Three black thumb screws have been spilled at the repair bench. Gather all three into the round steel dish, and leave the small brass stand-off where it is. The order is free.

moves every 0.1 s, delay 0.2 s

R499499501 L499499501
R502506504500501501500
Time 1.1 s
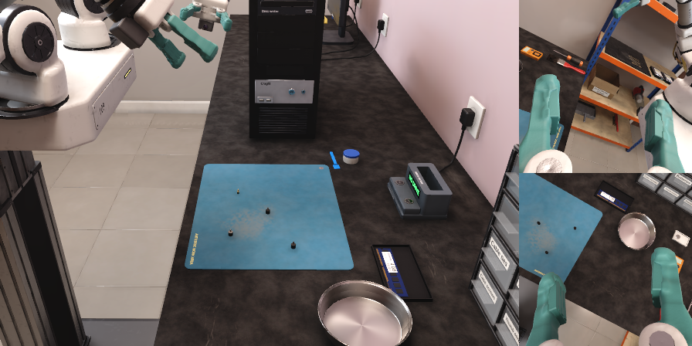C531 R479549405565573520560467427072e384554370 L473556489500507400403476498072e426489540

R506517508501503502500
R511531513502506504500
R515542518502508506494 L500500501
R515549521502509507500
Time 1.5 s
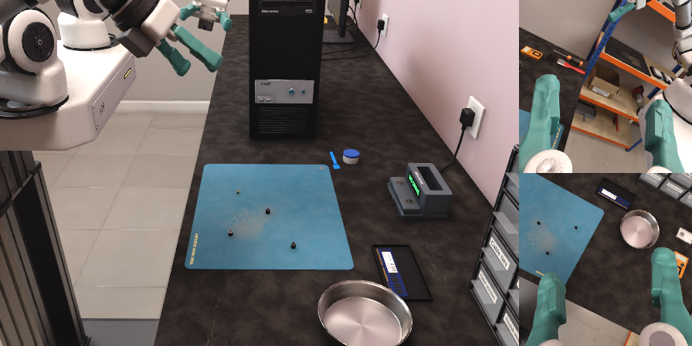C531 R481554407564574519558469425072e384554370 L473556489500507400403476498072e426489540

R514552522502510508493
R511551523503510508500
R508551524503509507492e530503496 Le500500500
R505552525503509507500e532508497 Le500500500
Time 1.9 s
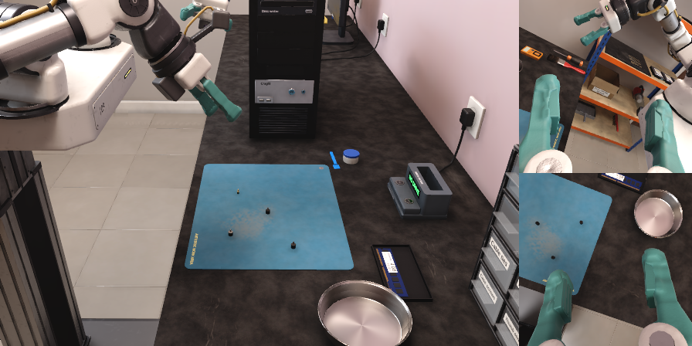C531 R488575415558581513551477417059e391552368 L474556489500507400403476498072e426489540

R501552526502510507493e533511499
R497551527502510507500e534514502
R492551528503510508492e532518504
R489551528503510508500e530522506
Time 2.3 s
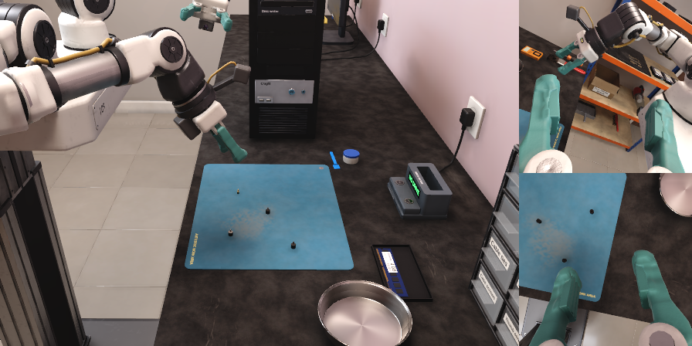C531 R490595424551585510542485411044e404554367 L474556489500507400403476498072e426489540

R487550528502509507496e528525508
R488551527502509507500e526529511
R490551526503509507500e524531514
R494551523503509508500e522531516
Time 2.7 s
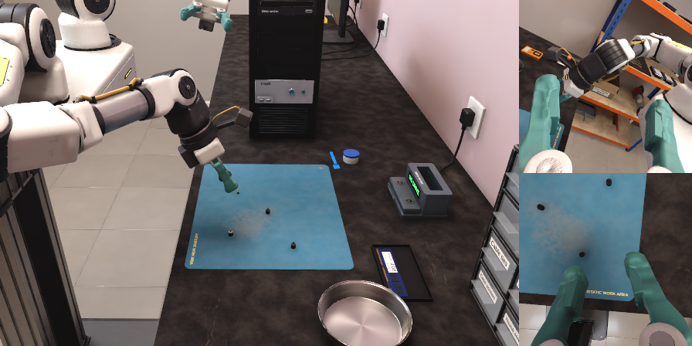C531 R486619437542591506529493405032e417563370 L474556489500507400403476498072e426489540

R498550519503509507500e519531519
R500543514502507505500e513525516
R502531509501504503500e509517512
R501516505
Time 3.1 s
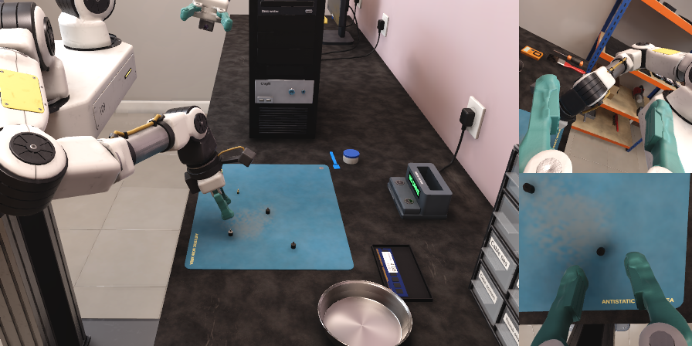C531 R485641446533594505517499401032e426576376 L474556489500507400403476498072e426489540

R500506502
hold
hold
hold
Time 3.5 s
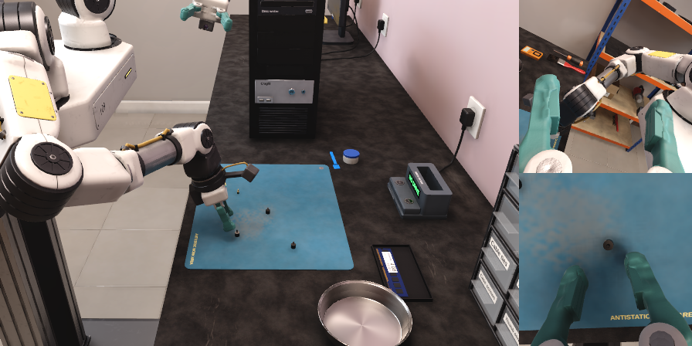C531 R485648447531595504515500401032e429581380 L474556489500507400403476498072e426489540

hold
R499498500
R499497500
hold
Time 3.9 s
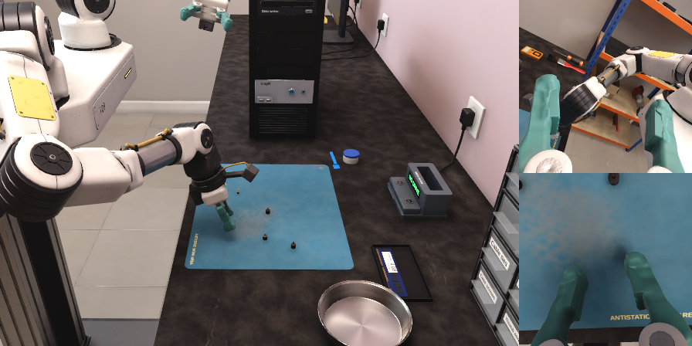C531 R485648447531595505515500401032e429581380 L474556489500507400403476498072e426489540

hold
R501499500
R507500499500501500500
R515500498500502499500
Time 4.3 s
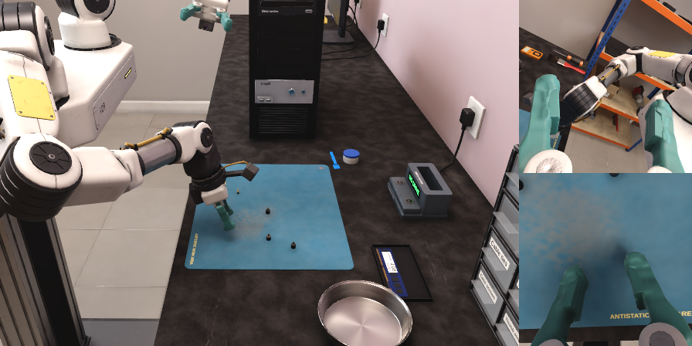C531 R485647447531595505515500401032e429581380 L474556489500507400403476498072e426489540

R526500495500502499500
R534499493500503499500
R533499493500503499500
R527499495500503498500e510503508
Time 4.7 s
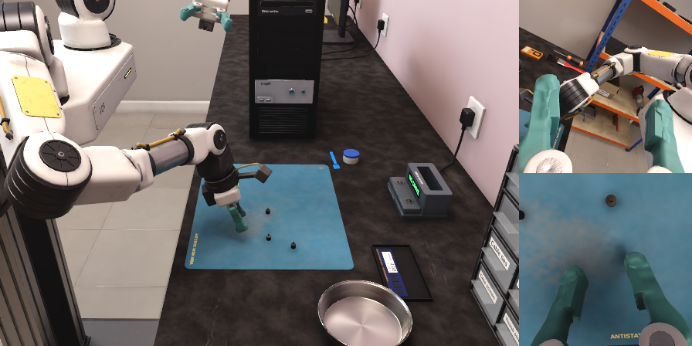C531 R494648446532595504512500401032e431581381 L474556489500507400403476498072e426489541

R519498497e506504506
R512498498
R506499499
hold
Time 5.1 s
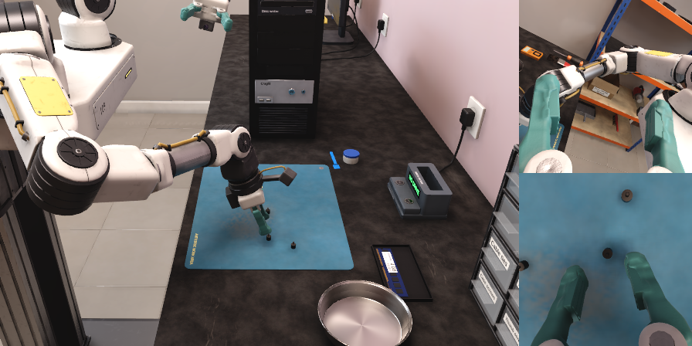C531 R504648444533594503509500400032e436582384 L474556489500507400403476498072e426488540

hold
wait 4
R498499500
hold
hold
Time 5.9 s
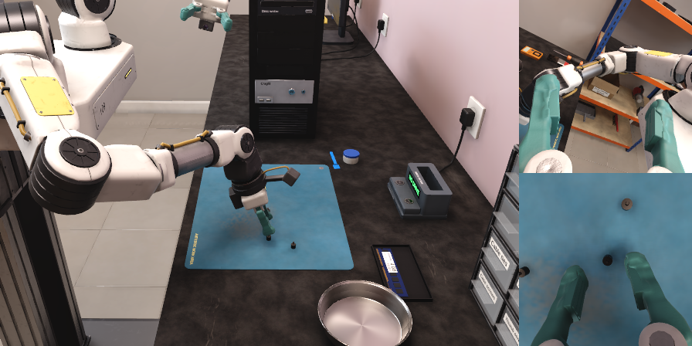C531 R505648444534594503509500400032e437582385 L474556489500507400403476498072e426489540

hold
R501505500
R502511500
R502514501
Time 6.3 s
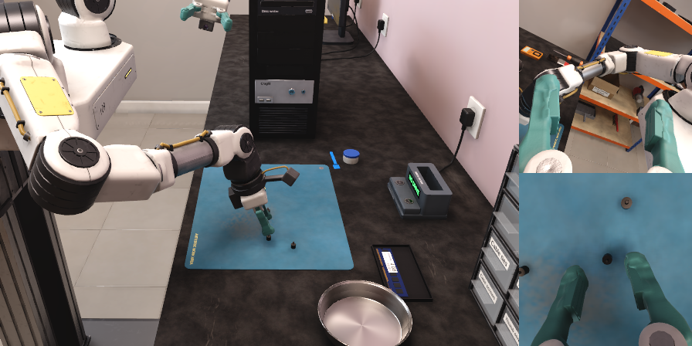C531 R505648444534594503509500400032e437582385 L474556489500507400403476498072e426489540

R502513501
R502510501
R501506501
R500503500
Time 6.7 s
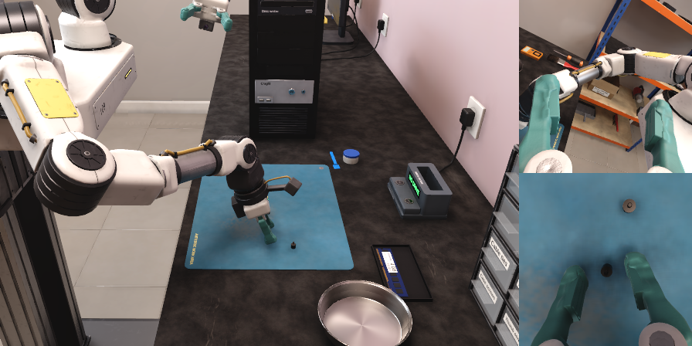C531 R507654444533594503509500400032e438584387 L474556489500507400403476498072e426489540

R499501500
hold
R499499500500500500468
hold
hold
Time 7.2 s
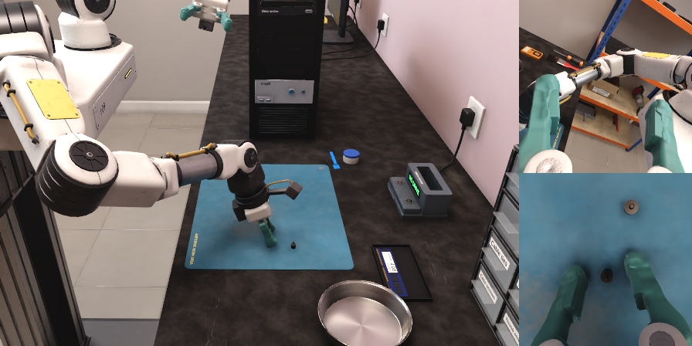C531 R507655444533594503509500400032e438584387 L474556489500507400403476498072e426489540

hold
hold
hold
hold
hold
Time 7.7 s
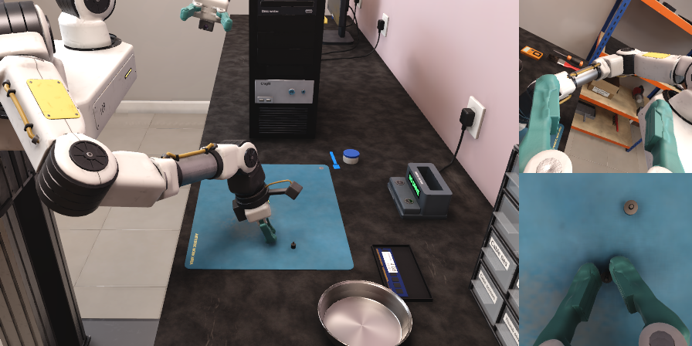C531 R507655444533594503509500400008e438584387 L474556489500507400403476498072e426489540

R500487499
R501475497
R504471492
R506475489
R505485492
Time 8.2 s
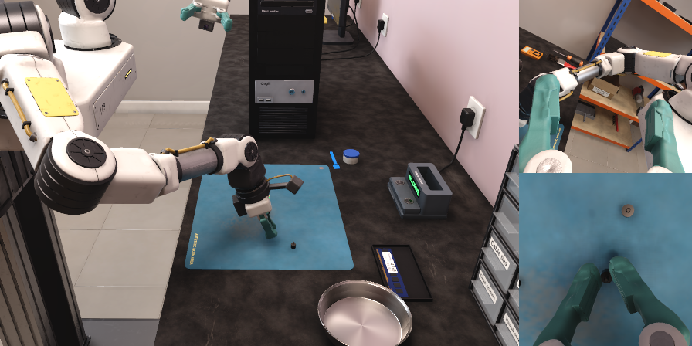C531 R507650443534594503509500400008e438582386 L474556489500507400403476498072e426489540

R502494497
hold
hold
R504496490500503499500e496501498
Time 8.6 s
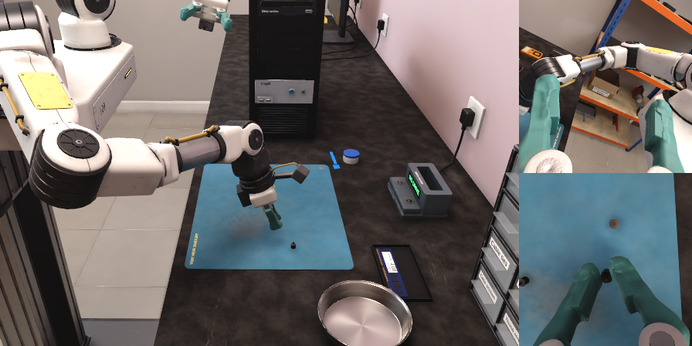C531 R509644440533594503509500400008e438579384 L474556489500507400403476498072e426489540

R511492477500505499500e494499496
R519489463500507499500
R524488454500509499500
R526489449500510499500
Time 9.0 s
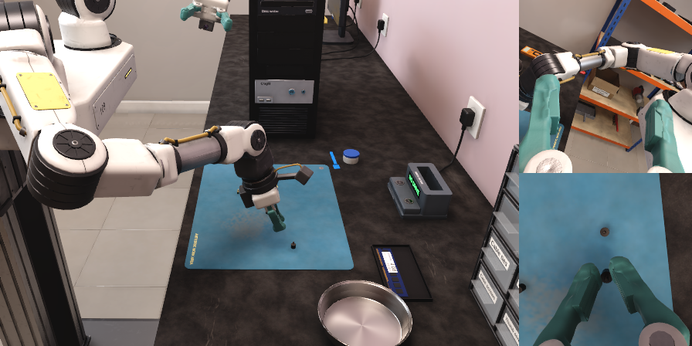C531 R512642436534594502505500400008e437578383 L474556489500507400403476498072e426488540

R527491448500511498500
R527493448499511498500e503497500
R526495449499510498500
R526498449499510498500
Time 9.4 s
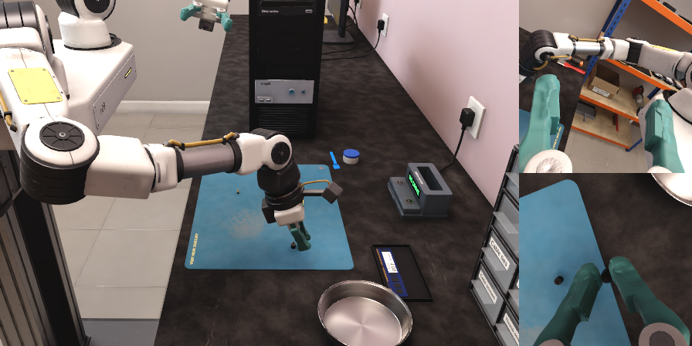C531 R523639415535594497491500400008e436574381 L474556489500507400403476498072e426488541

R526502449499510498500
R525510452499510498500
R523517457499510499500
R516523470499507499500
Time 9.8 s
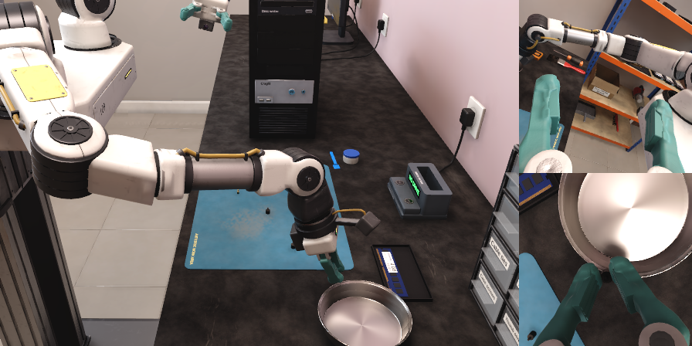C531 R534638394536593492477500403008e440573383 L474556489500507400403476498072e426489540

R509526482499504499500
R503523492499502499500
R500516499499501499500
R499508501
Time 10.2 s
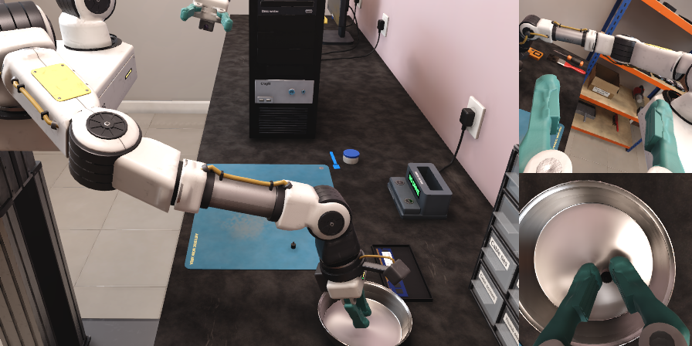C531 R542648380535593488467500406008e449576391 L474556489500507400403476498072e426489540

R498503502500500500515
hold
R499499501
hold
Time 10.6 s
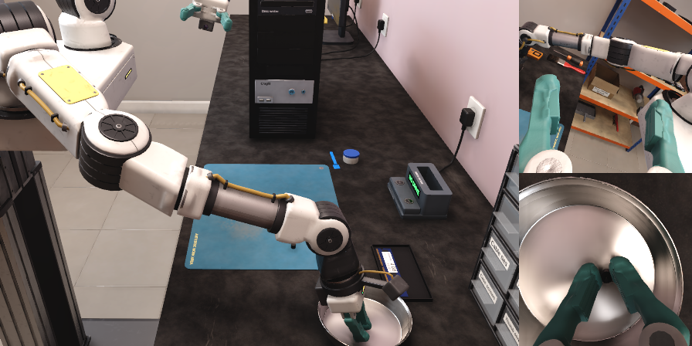C531 R542652379536593487466500406008e450578393 L474556489500507400403476498072e426489540

hold
hold
hold
hold
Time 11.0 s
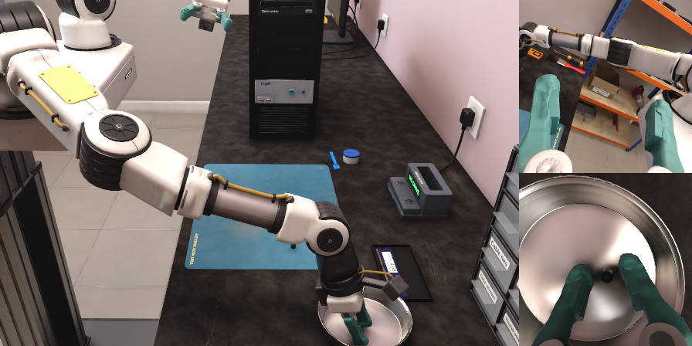C531 R542652379536593487466500406023e450578394 L474556489500507400403476498072e426489540

hold
hold
R499498501
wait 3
R498486503500499500500
R496474508500498500509
R490468522500496500500e483492480
R484468537500493500500e481494480
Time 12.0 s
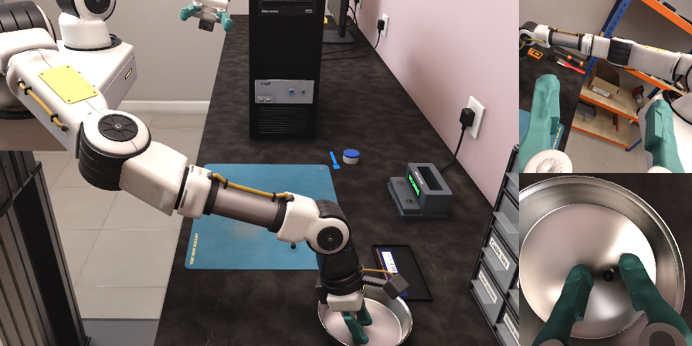C531 R542650380536593488467500406023e449577392 L474556489500507400403476498072e426489540

R479476548500491501500
R477486553500491501500
R477495556501491501500
R476499557501490501500
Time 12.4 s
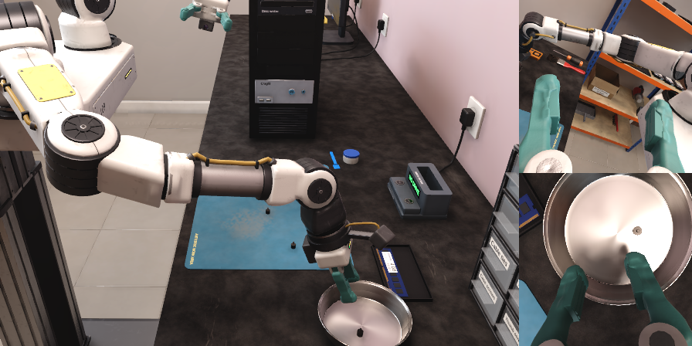C531 R537639393537592490475500403032e442574384 L474556489500507400403476498072e426489540

R476503556501490502500e498507502
R476506556501491502500e502510506
R477512555500491501500e504511508
R479517549500491501500
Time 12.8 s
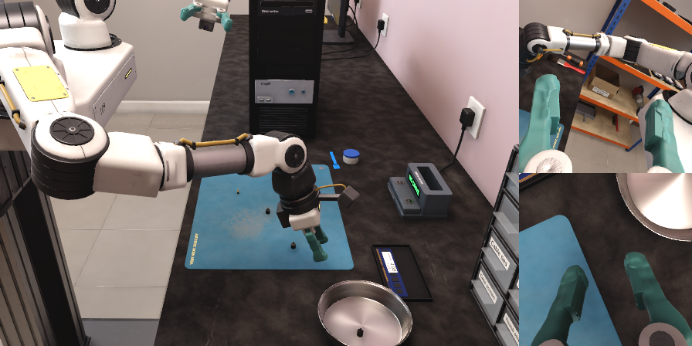C531 R527638415537593495488500401032e439574382 L474556489500507400403476498072e426489540

R484518536501493501500
R490515523501495501500
R495509510
hold
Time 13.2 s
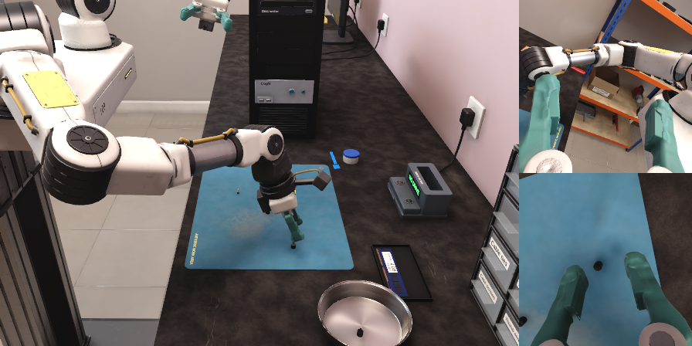C531 R519644435536593500500500400032e441579386 L474556489500507400403476498072e426489540

hold
hold
R499499500
hold
hold
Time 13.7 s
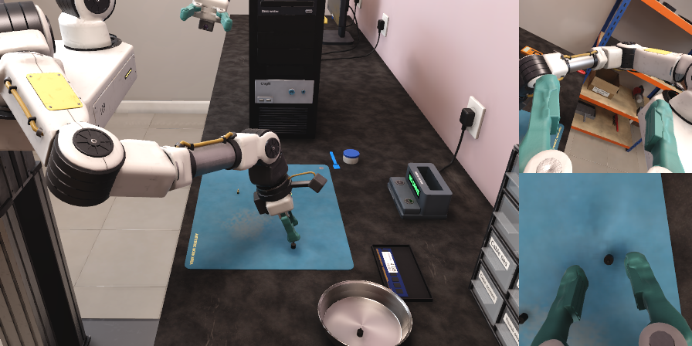C531 R518647438535594501502500400032e442580387 L474556489500507400403476498072e426489540

hold
R501506500
R502512500
R502515500
R502515500
R501512500
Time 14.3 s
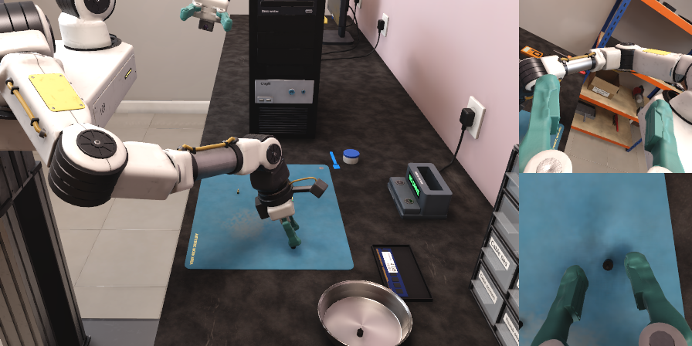C531 R519650437535594501502500400032e442581388 L474556489500507400403476498072e426489540

R501507500
R500503500
R499501500
hold
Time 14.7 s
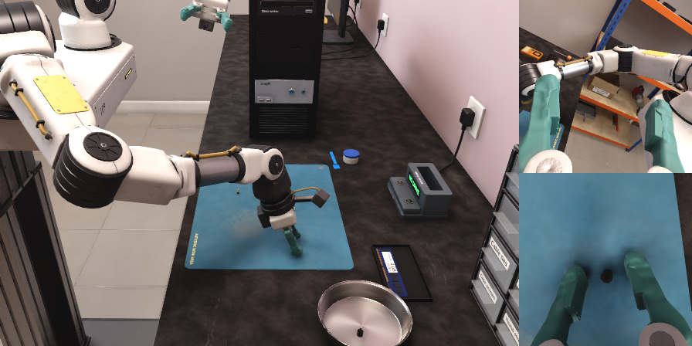C531 R520655437535594501502500400032e443583390 L474556489500507400403476498072e426489540

hold
R499499501500500499468
hold
hold
R499499500
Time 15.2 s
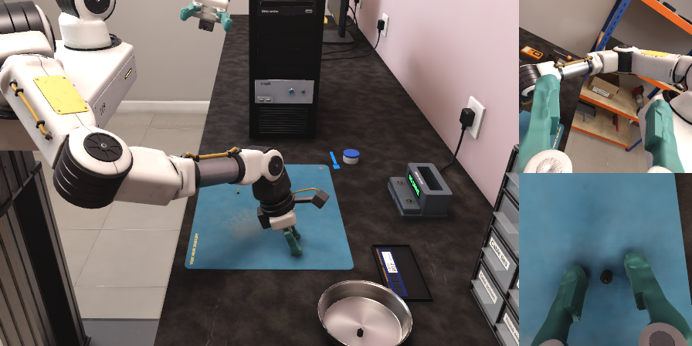C531 R520655437536593501502500400032e443583390 L474556489500507400403476498072e426489540

hold
hold
hold
hold
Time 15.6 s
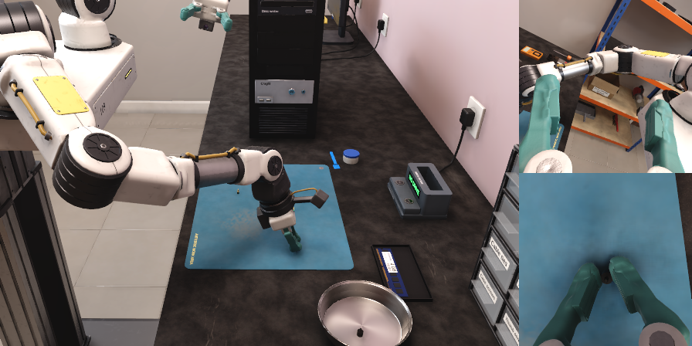C531 R520655437536593501502500400008e443583390 L474556489500507400403476498072e426489540

R500487499
R501474496e499492494
R503470491e499490493
R504476489
R503486492
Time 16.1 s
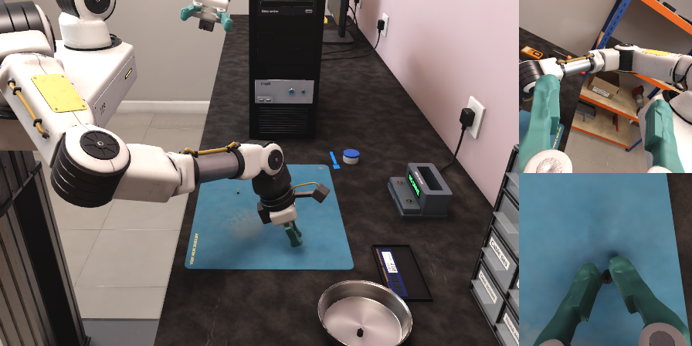C531 R520652437536593501502500400008e442581388 L474556489500507400403476498072e426489540

R501494497
hold
hold
R504495491499502500500
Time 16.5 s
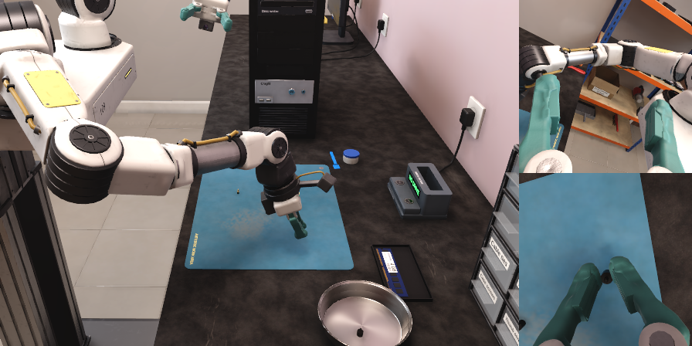C531 R521644433536593501502500400008e442578386 L474556489500507400403476498072e426489540

R510490479499505500500
R517487466500507499500
R522486457500509499500
R524488452500511499500e502495499
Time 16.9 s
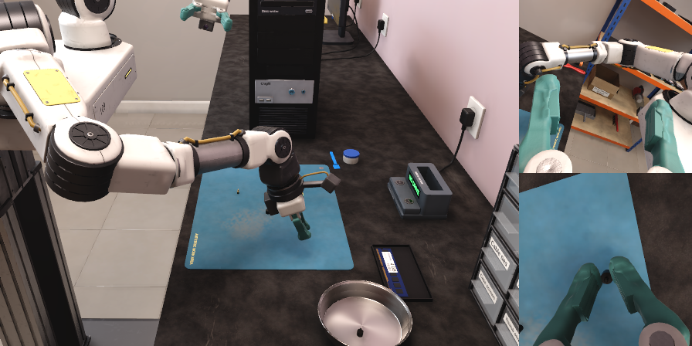C531 R524642430536593499499500400008e442577386 L474556489500507400403476498072e426488540

R525491451499511498500
R525496451499510498500
R525501452499510498500
R522510456499510498500
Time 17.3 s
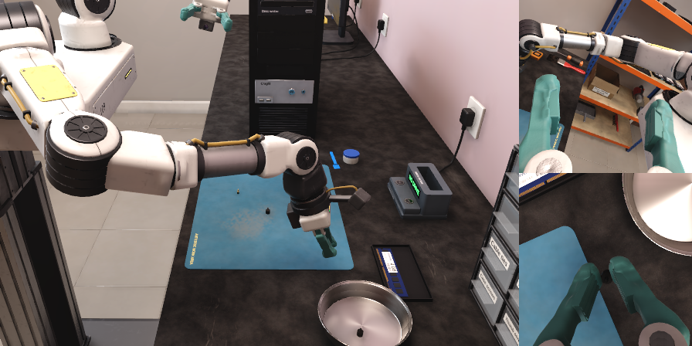C531 R534638410536593494485500401008e443574385 L474556489500507400403476498072e426489540

R518519463499510498500
R512525475499508499500
R506525487499505499500
R501521495
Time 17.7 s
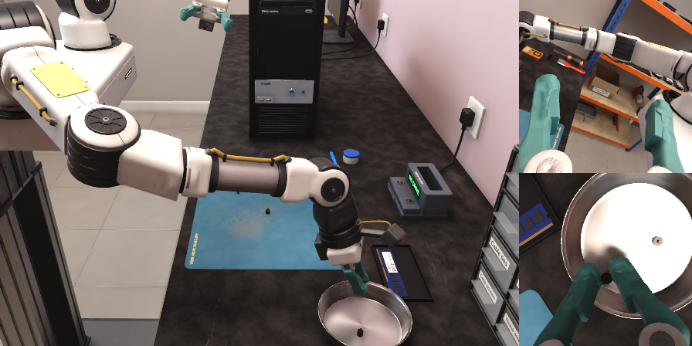C531 R544642392536592489471500404008e449574390 L474556489500507400403476498072e426489540

R499515499
R499508501
R499503502500500500515
R499500501
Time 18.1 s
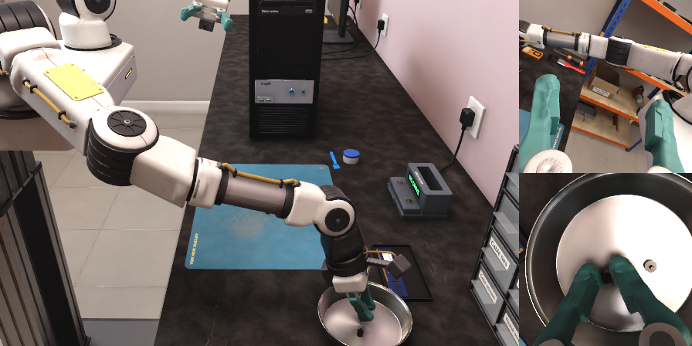C531 R546651388537592487466500406008e452577396 L474556489500507400403476498072e426488540

hold
hold
hold
hold
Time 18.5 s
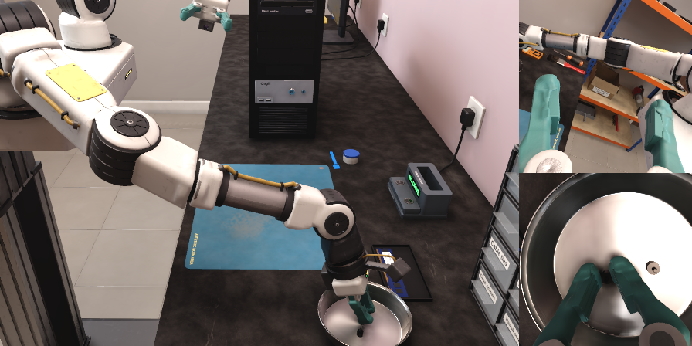C531 R546652388536592487466500406008e453578397 L474556489500507400403476498072e426489540

hold
hold
R498488502
R496477505
R491470516500496500500
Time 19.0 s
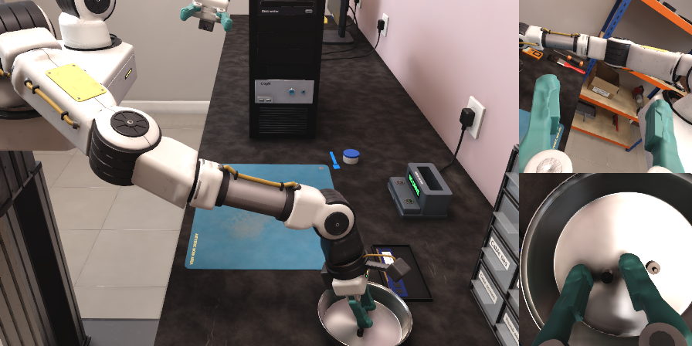C531 R546652388536592487466500406023e453578397 L474556489500507400403476498072e426489540

R485469529500492500509e482493479
R479475540500489501500e483497482
R476483546500489501500e487499488
R476492549500489501500e491500493
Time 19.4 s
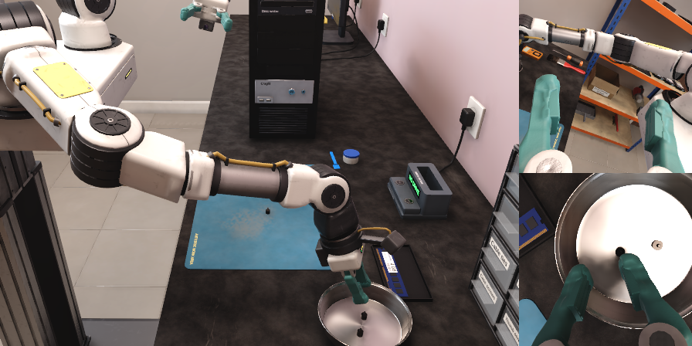C531 R543642394537592489472500404023e448574389 L474556489500507400403476498072e426489540

R476496550501489501500e494502496
R475499549501489502500e496503498
R475499550500489502500e499503501
R474500549500489502500
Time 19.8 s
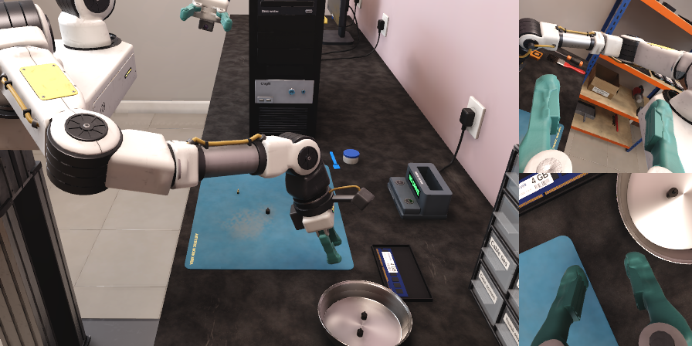C531 R533637414538592494487499401032e443574385 L474556489500507400403476498072e426489541

R475500550500489501500
R475501550500489501500
R475502550501488501500
R475506548501489501500e508508511
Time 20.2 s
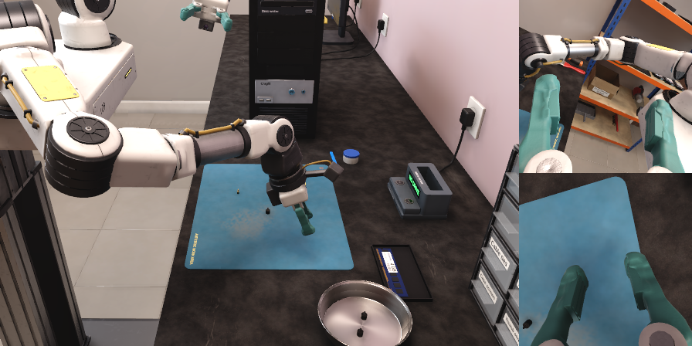C531 R523637433537593500502499400032e443575385 L474556489500507400403476498072e426488541

R475509547500489501500e509511514
R476513545500489501500
R479516541500490501500
R484516530500493501500
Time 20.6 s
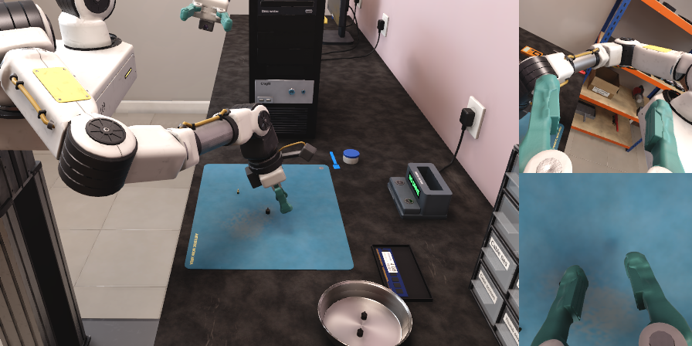C531 R512640454535593506518499402032e446578390 L474556489500507400403476498072e426489540

R490512518501495501500
R495506508
R497502503500499500500
hold
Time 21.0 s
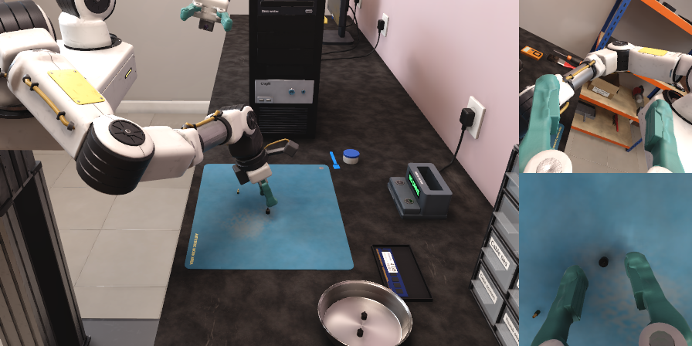C531 R506646467533594510529500404032e449581395 L474556490500507400403476498072e426488540

hold
R501505500
R502511500
R502515500
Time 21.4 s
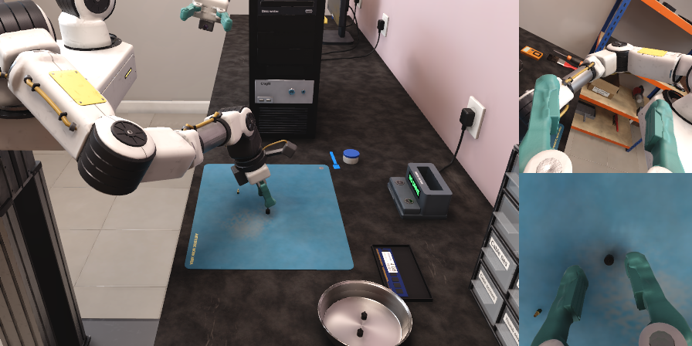C531 R505647468533594510530500405032e450581396 L474556489500507400403476498072e426488540

R502514500
R501511501
R500507501
R500504500
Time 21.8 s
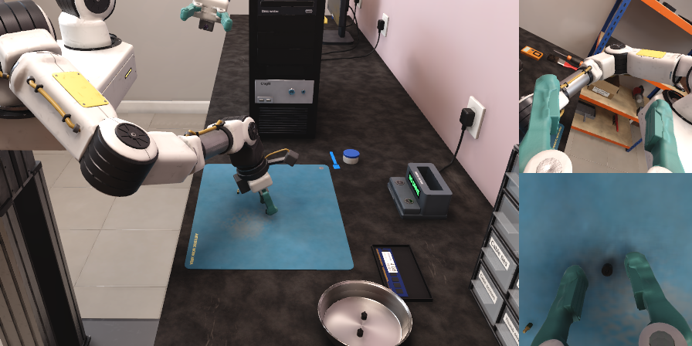C531 R507653468533594510530500405032e450583398 L474556489500507400403476498072e426489540

hold
R499500500
R499499500500500500468
hold
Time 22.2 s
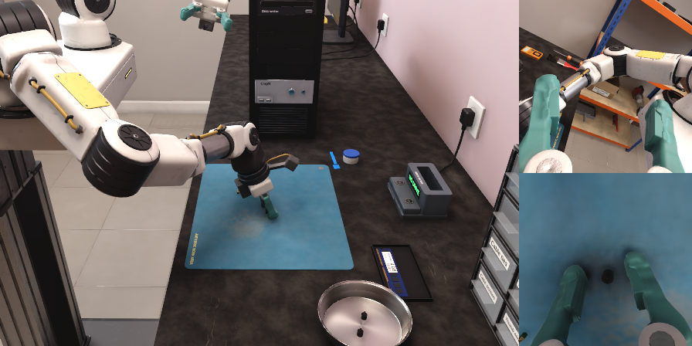C531 R507655468533594510530500405032e450584399 L474556489500507400403476498072e426488540

hold
hold
hold
hold
hold
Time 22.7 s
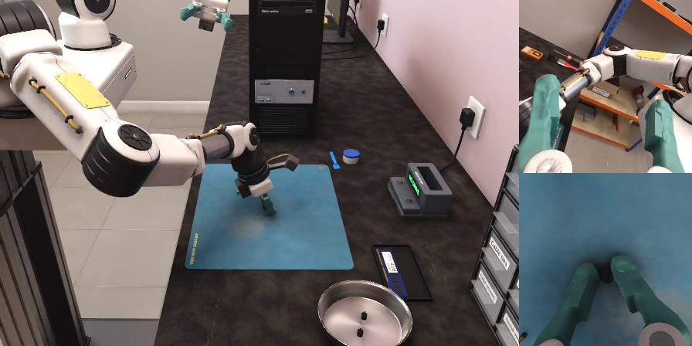C531 R507655468533594510530500405008e450584399 L474556489500507400403476498072e426489540

hold
R500487498e498498496
R501475496
R503471491
R504475488
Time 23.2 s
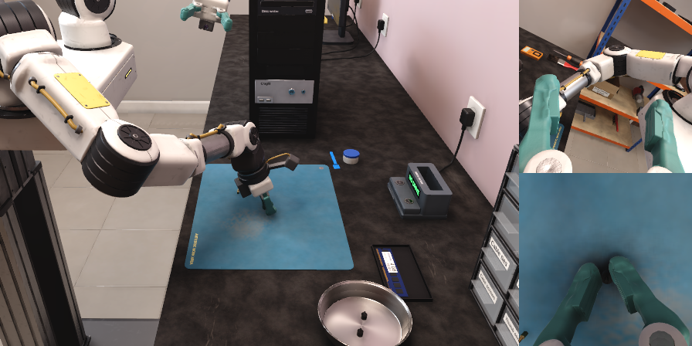C531 R507653468533594510530500405008e450584398 L474556489500507400403476498072e426488540

R503485491
hold
hold
R499499500
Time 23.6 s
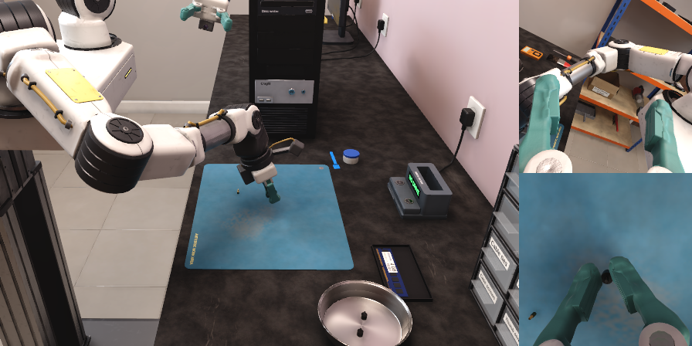C531 R509644464533594510530500405008e449579394 L474556489500507400403476498072e426488541

R500498498
R503496488500503499500
R508493475500506499500
R513490461500509499500
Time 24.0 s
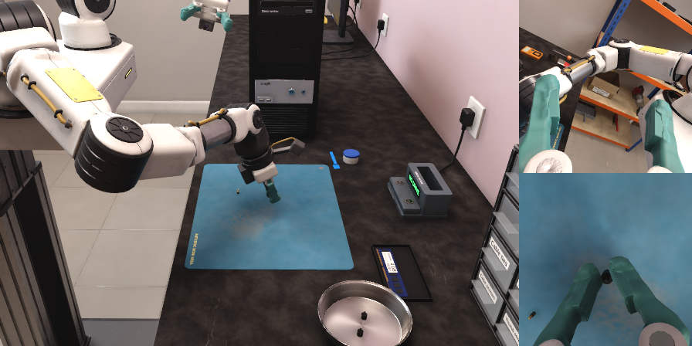C531 R509644464533594510530500405008e449579394 L474556489500507400403476498072e426488540

R517489451500512499500e485495483
R519490445500513499500e484496484
R519491443500514499500e486495486
R519493444500513499500e489494489
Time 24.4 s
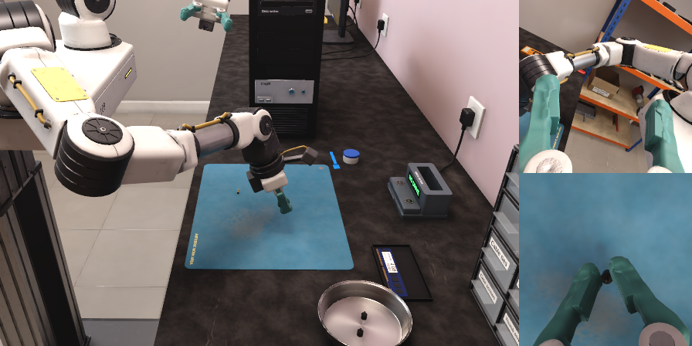C531 R515640446535593505516500401008e445577388 L474556489500507400403476498072e426488540

R519495444500513499500e491495491
R519496445500513499500e494496494
R519497445499514499500e497497497
R519500445499514499500
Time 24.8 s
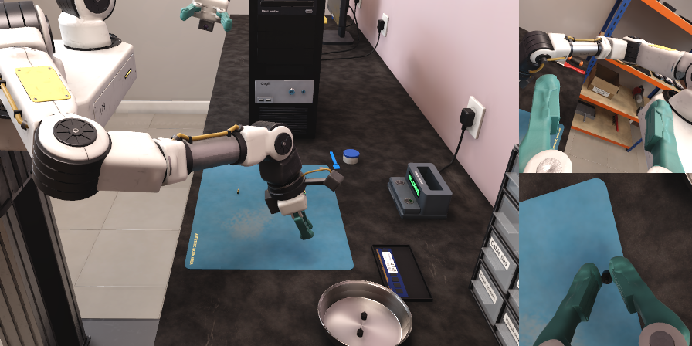C531 R524638422536593499497500400008e439575383 L474556489500507400403476498072e426488540

R518504446499513499500
R517510449499513498500
R516517454500512498500
R512523466500509499500
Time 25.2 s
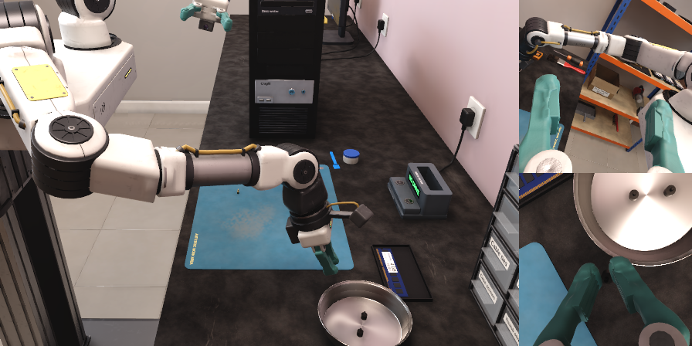C531 R532638402536593492480500402008e439573382 L474556489500507400403476498072e426488541

R507525479499505499500
R502522492
R499515499
R499508502
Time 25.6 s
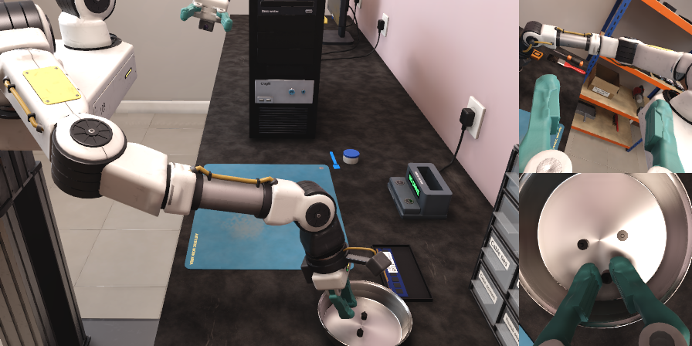C531 R537647386536593488467501406008e443576386 L474556489500507400403476498072e426488540

R499503502500500500515
R499501501
hold
hold
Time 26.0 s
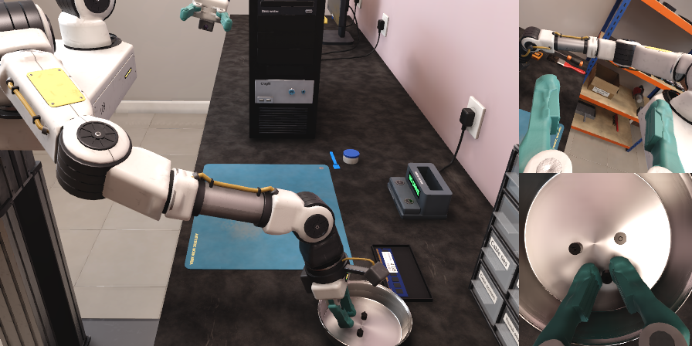C531 R537652386536592487467500406008e444578388 L474556489500507400403476498072e426488540

hold
hold
hold
hold
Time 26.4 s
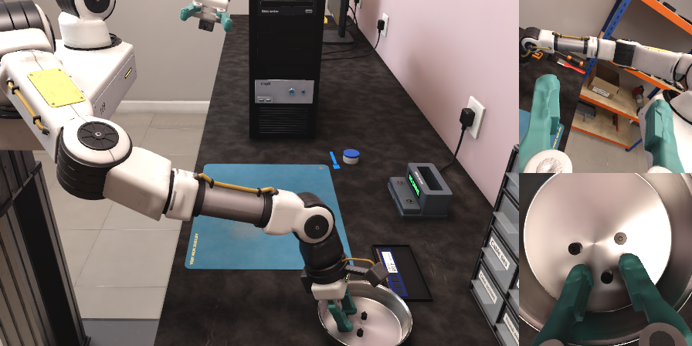C531 R537652386536592487467500406023e444578388 L474556489500507400403476498072e426488540

hold
R499489501
R497477501500500500518
R493464502e489490486
R490456504500500500540
R487454505500500500540
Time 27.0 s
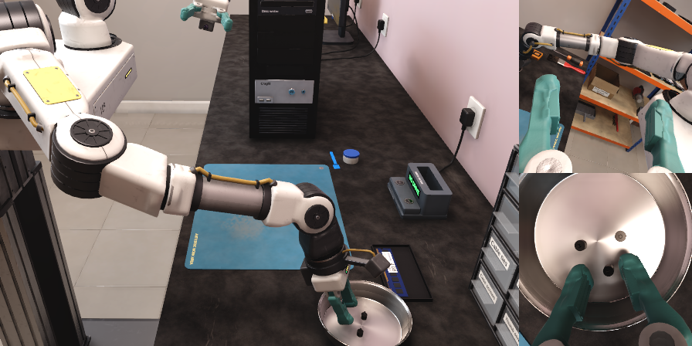C531 R537648386536592487467500406023e443576386 L474556489500507400403476498072e426488540

R486457505500500500540
R488467505500500500540
R492479503500500501517
R496490502
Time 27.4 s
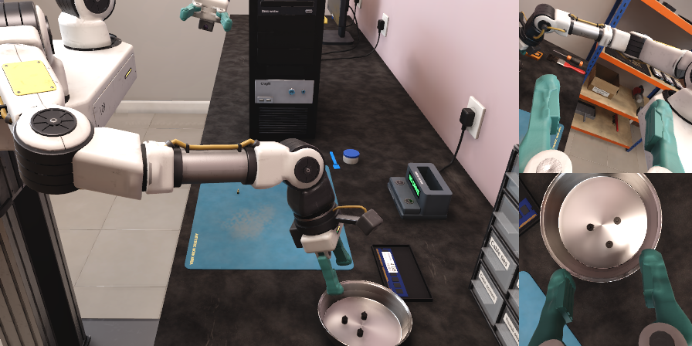C531 R532628388537592487466500406063e437570379 L474556489500507400403476498072e426488540

R498496501
hold
hold
hold
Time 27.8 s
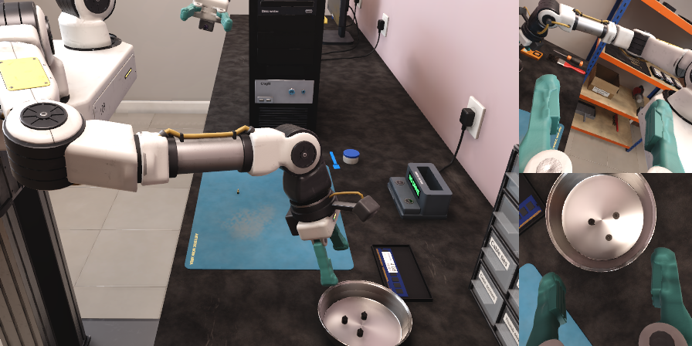C531 R531625388536592487466500406071e435567378 L474556489500507400403476498072e426489540

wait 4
R499498501
hold
hold
R499499501
hold
hold
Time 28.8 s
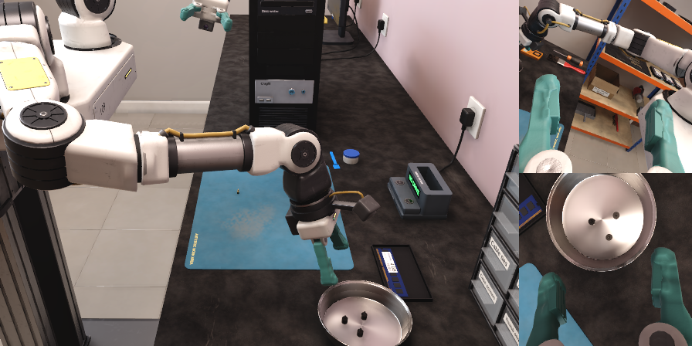C531 R531625388536592487466500406072e435567377 L474556489500507400403476498072e426488540

hold
hold
hold
hold
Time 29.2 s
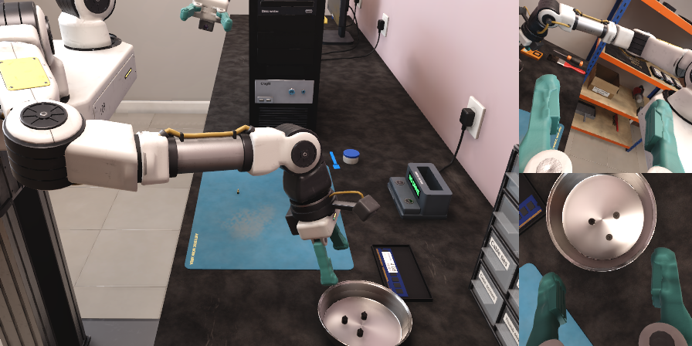C531 R531625388536592487466500406072e435567378 L474556489500507400403476498072e426488540

hold
hold
hold
hold
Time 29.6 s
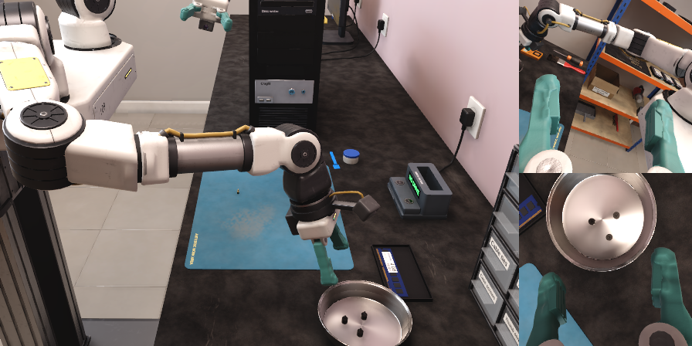C531 R531625388536592487466500406072e435567378 L474556489500507400403476498072e426488540

done
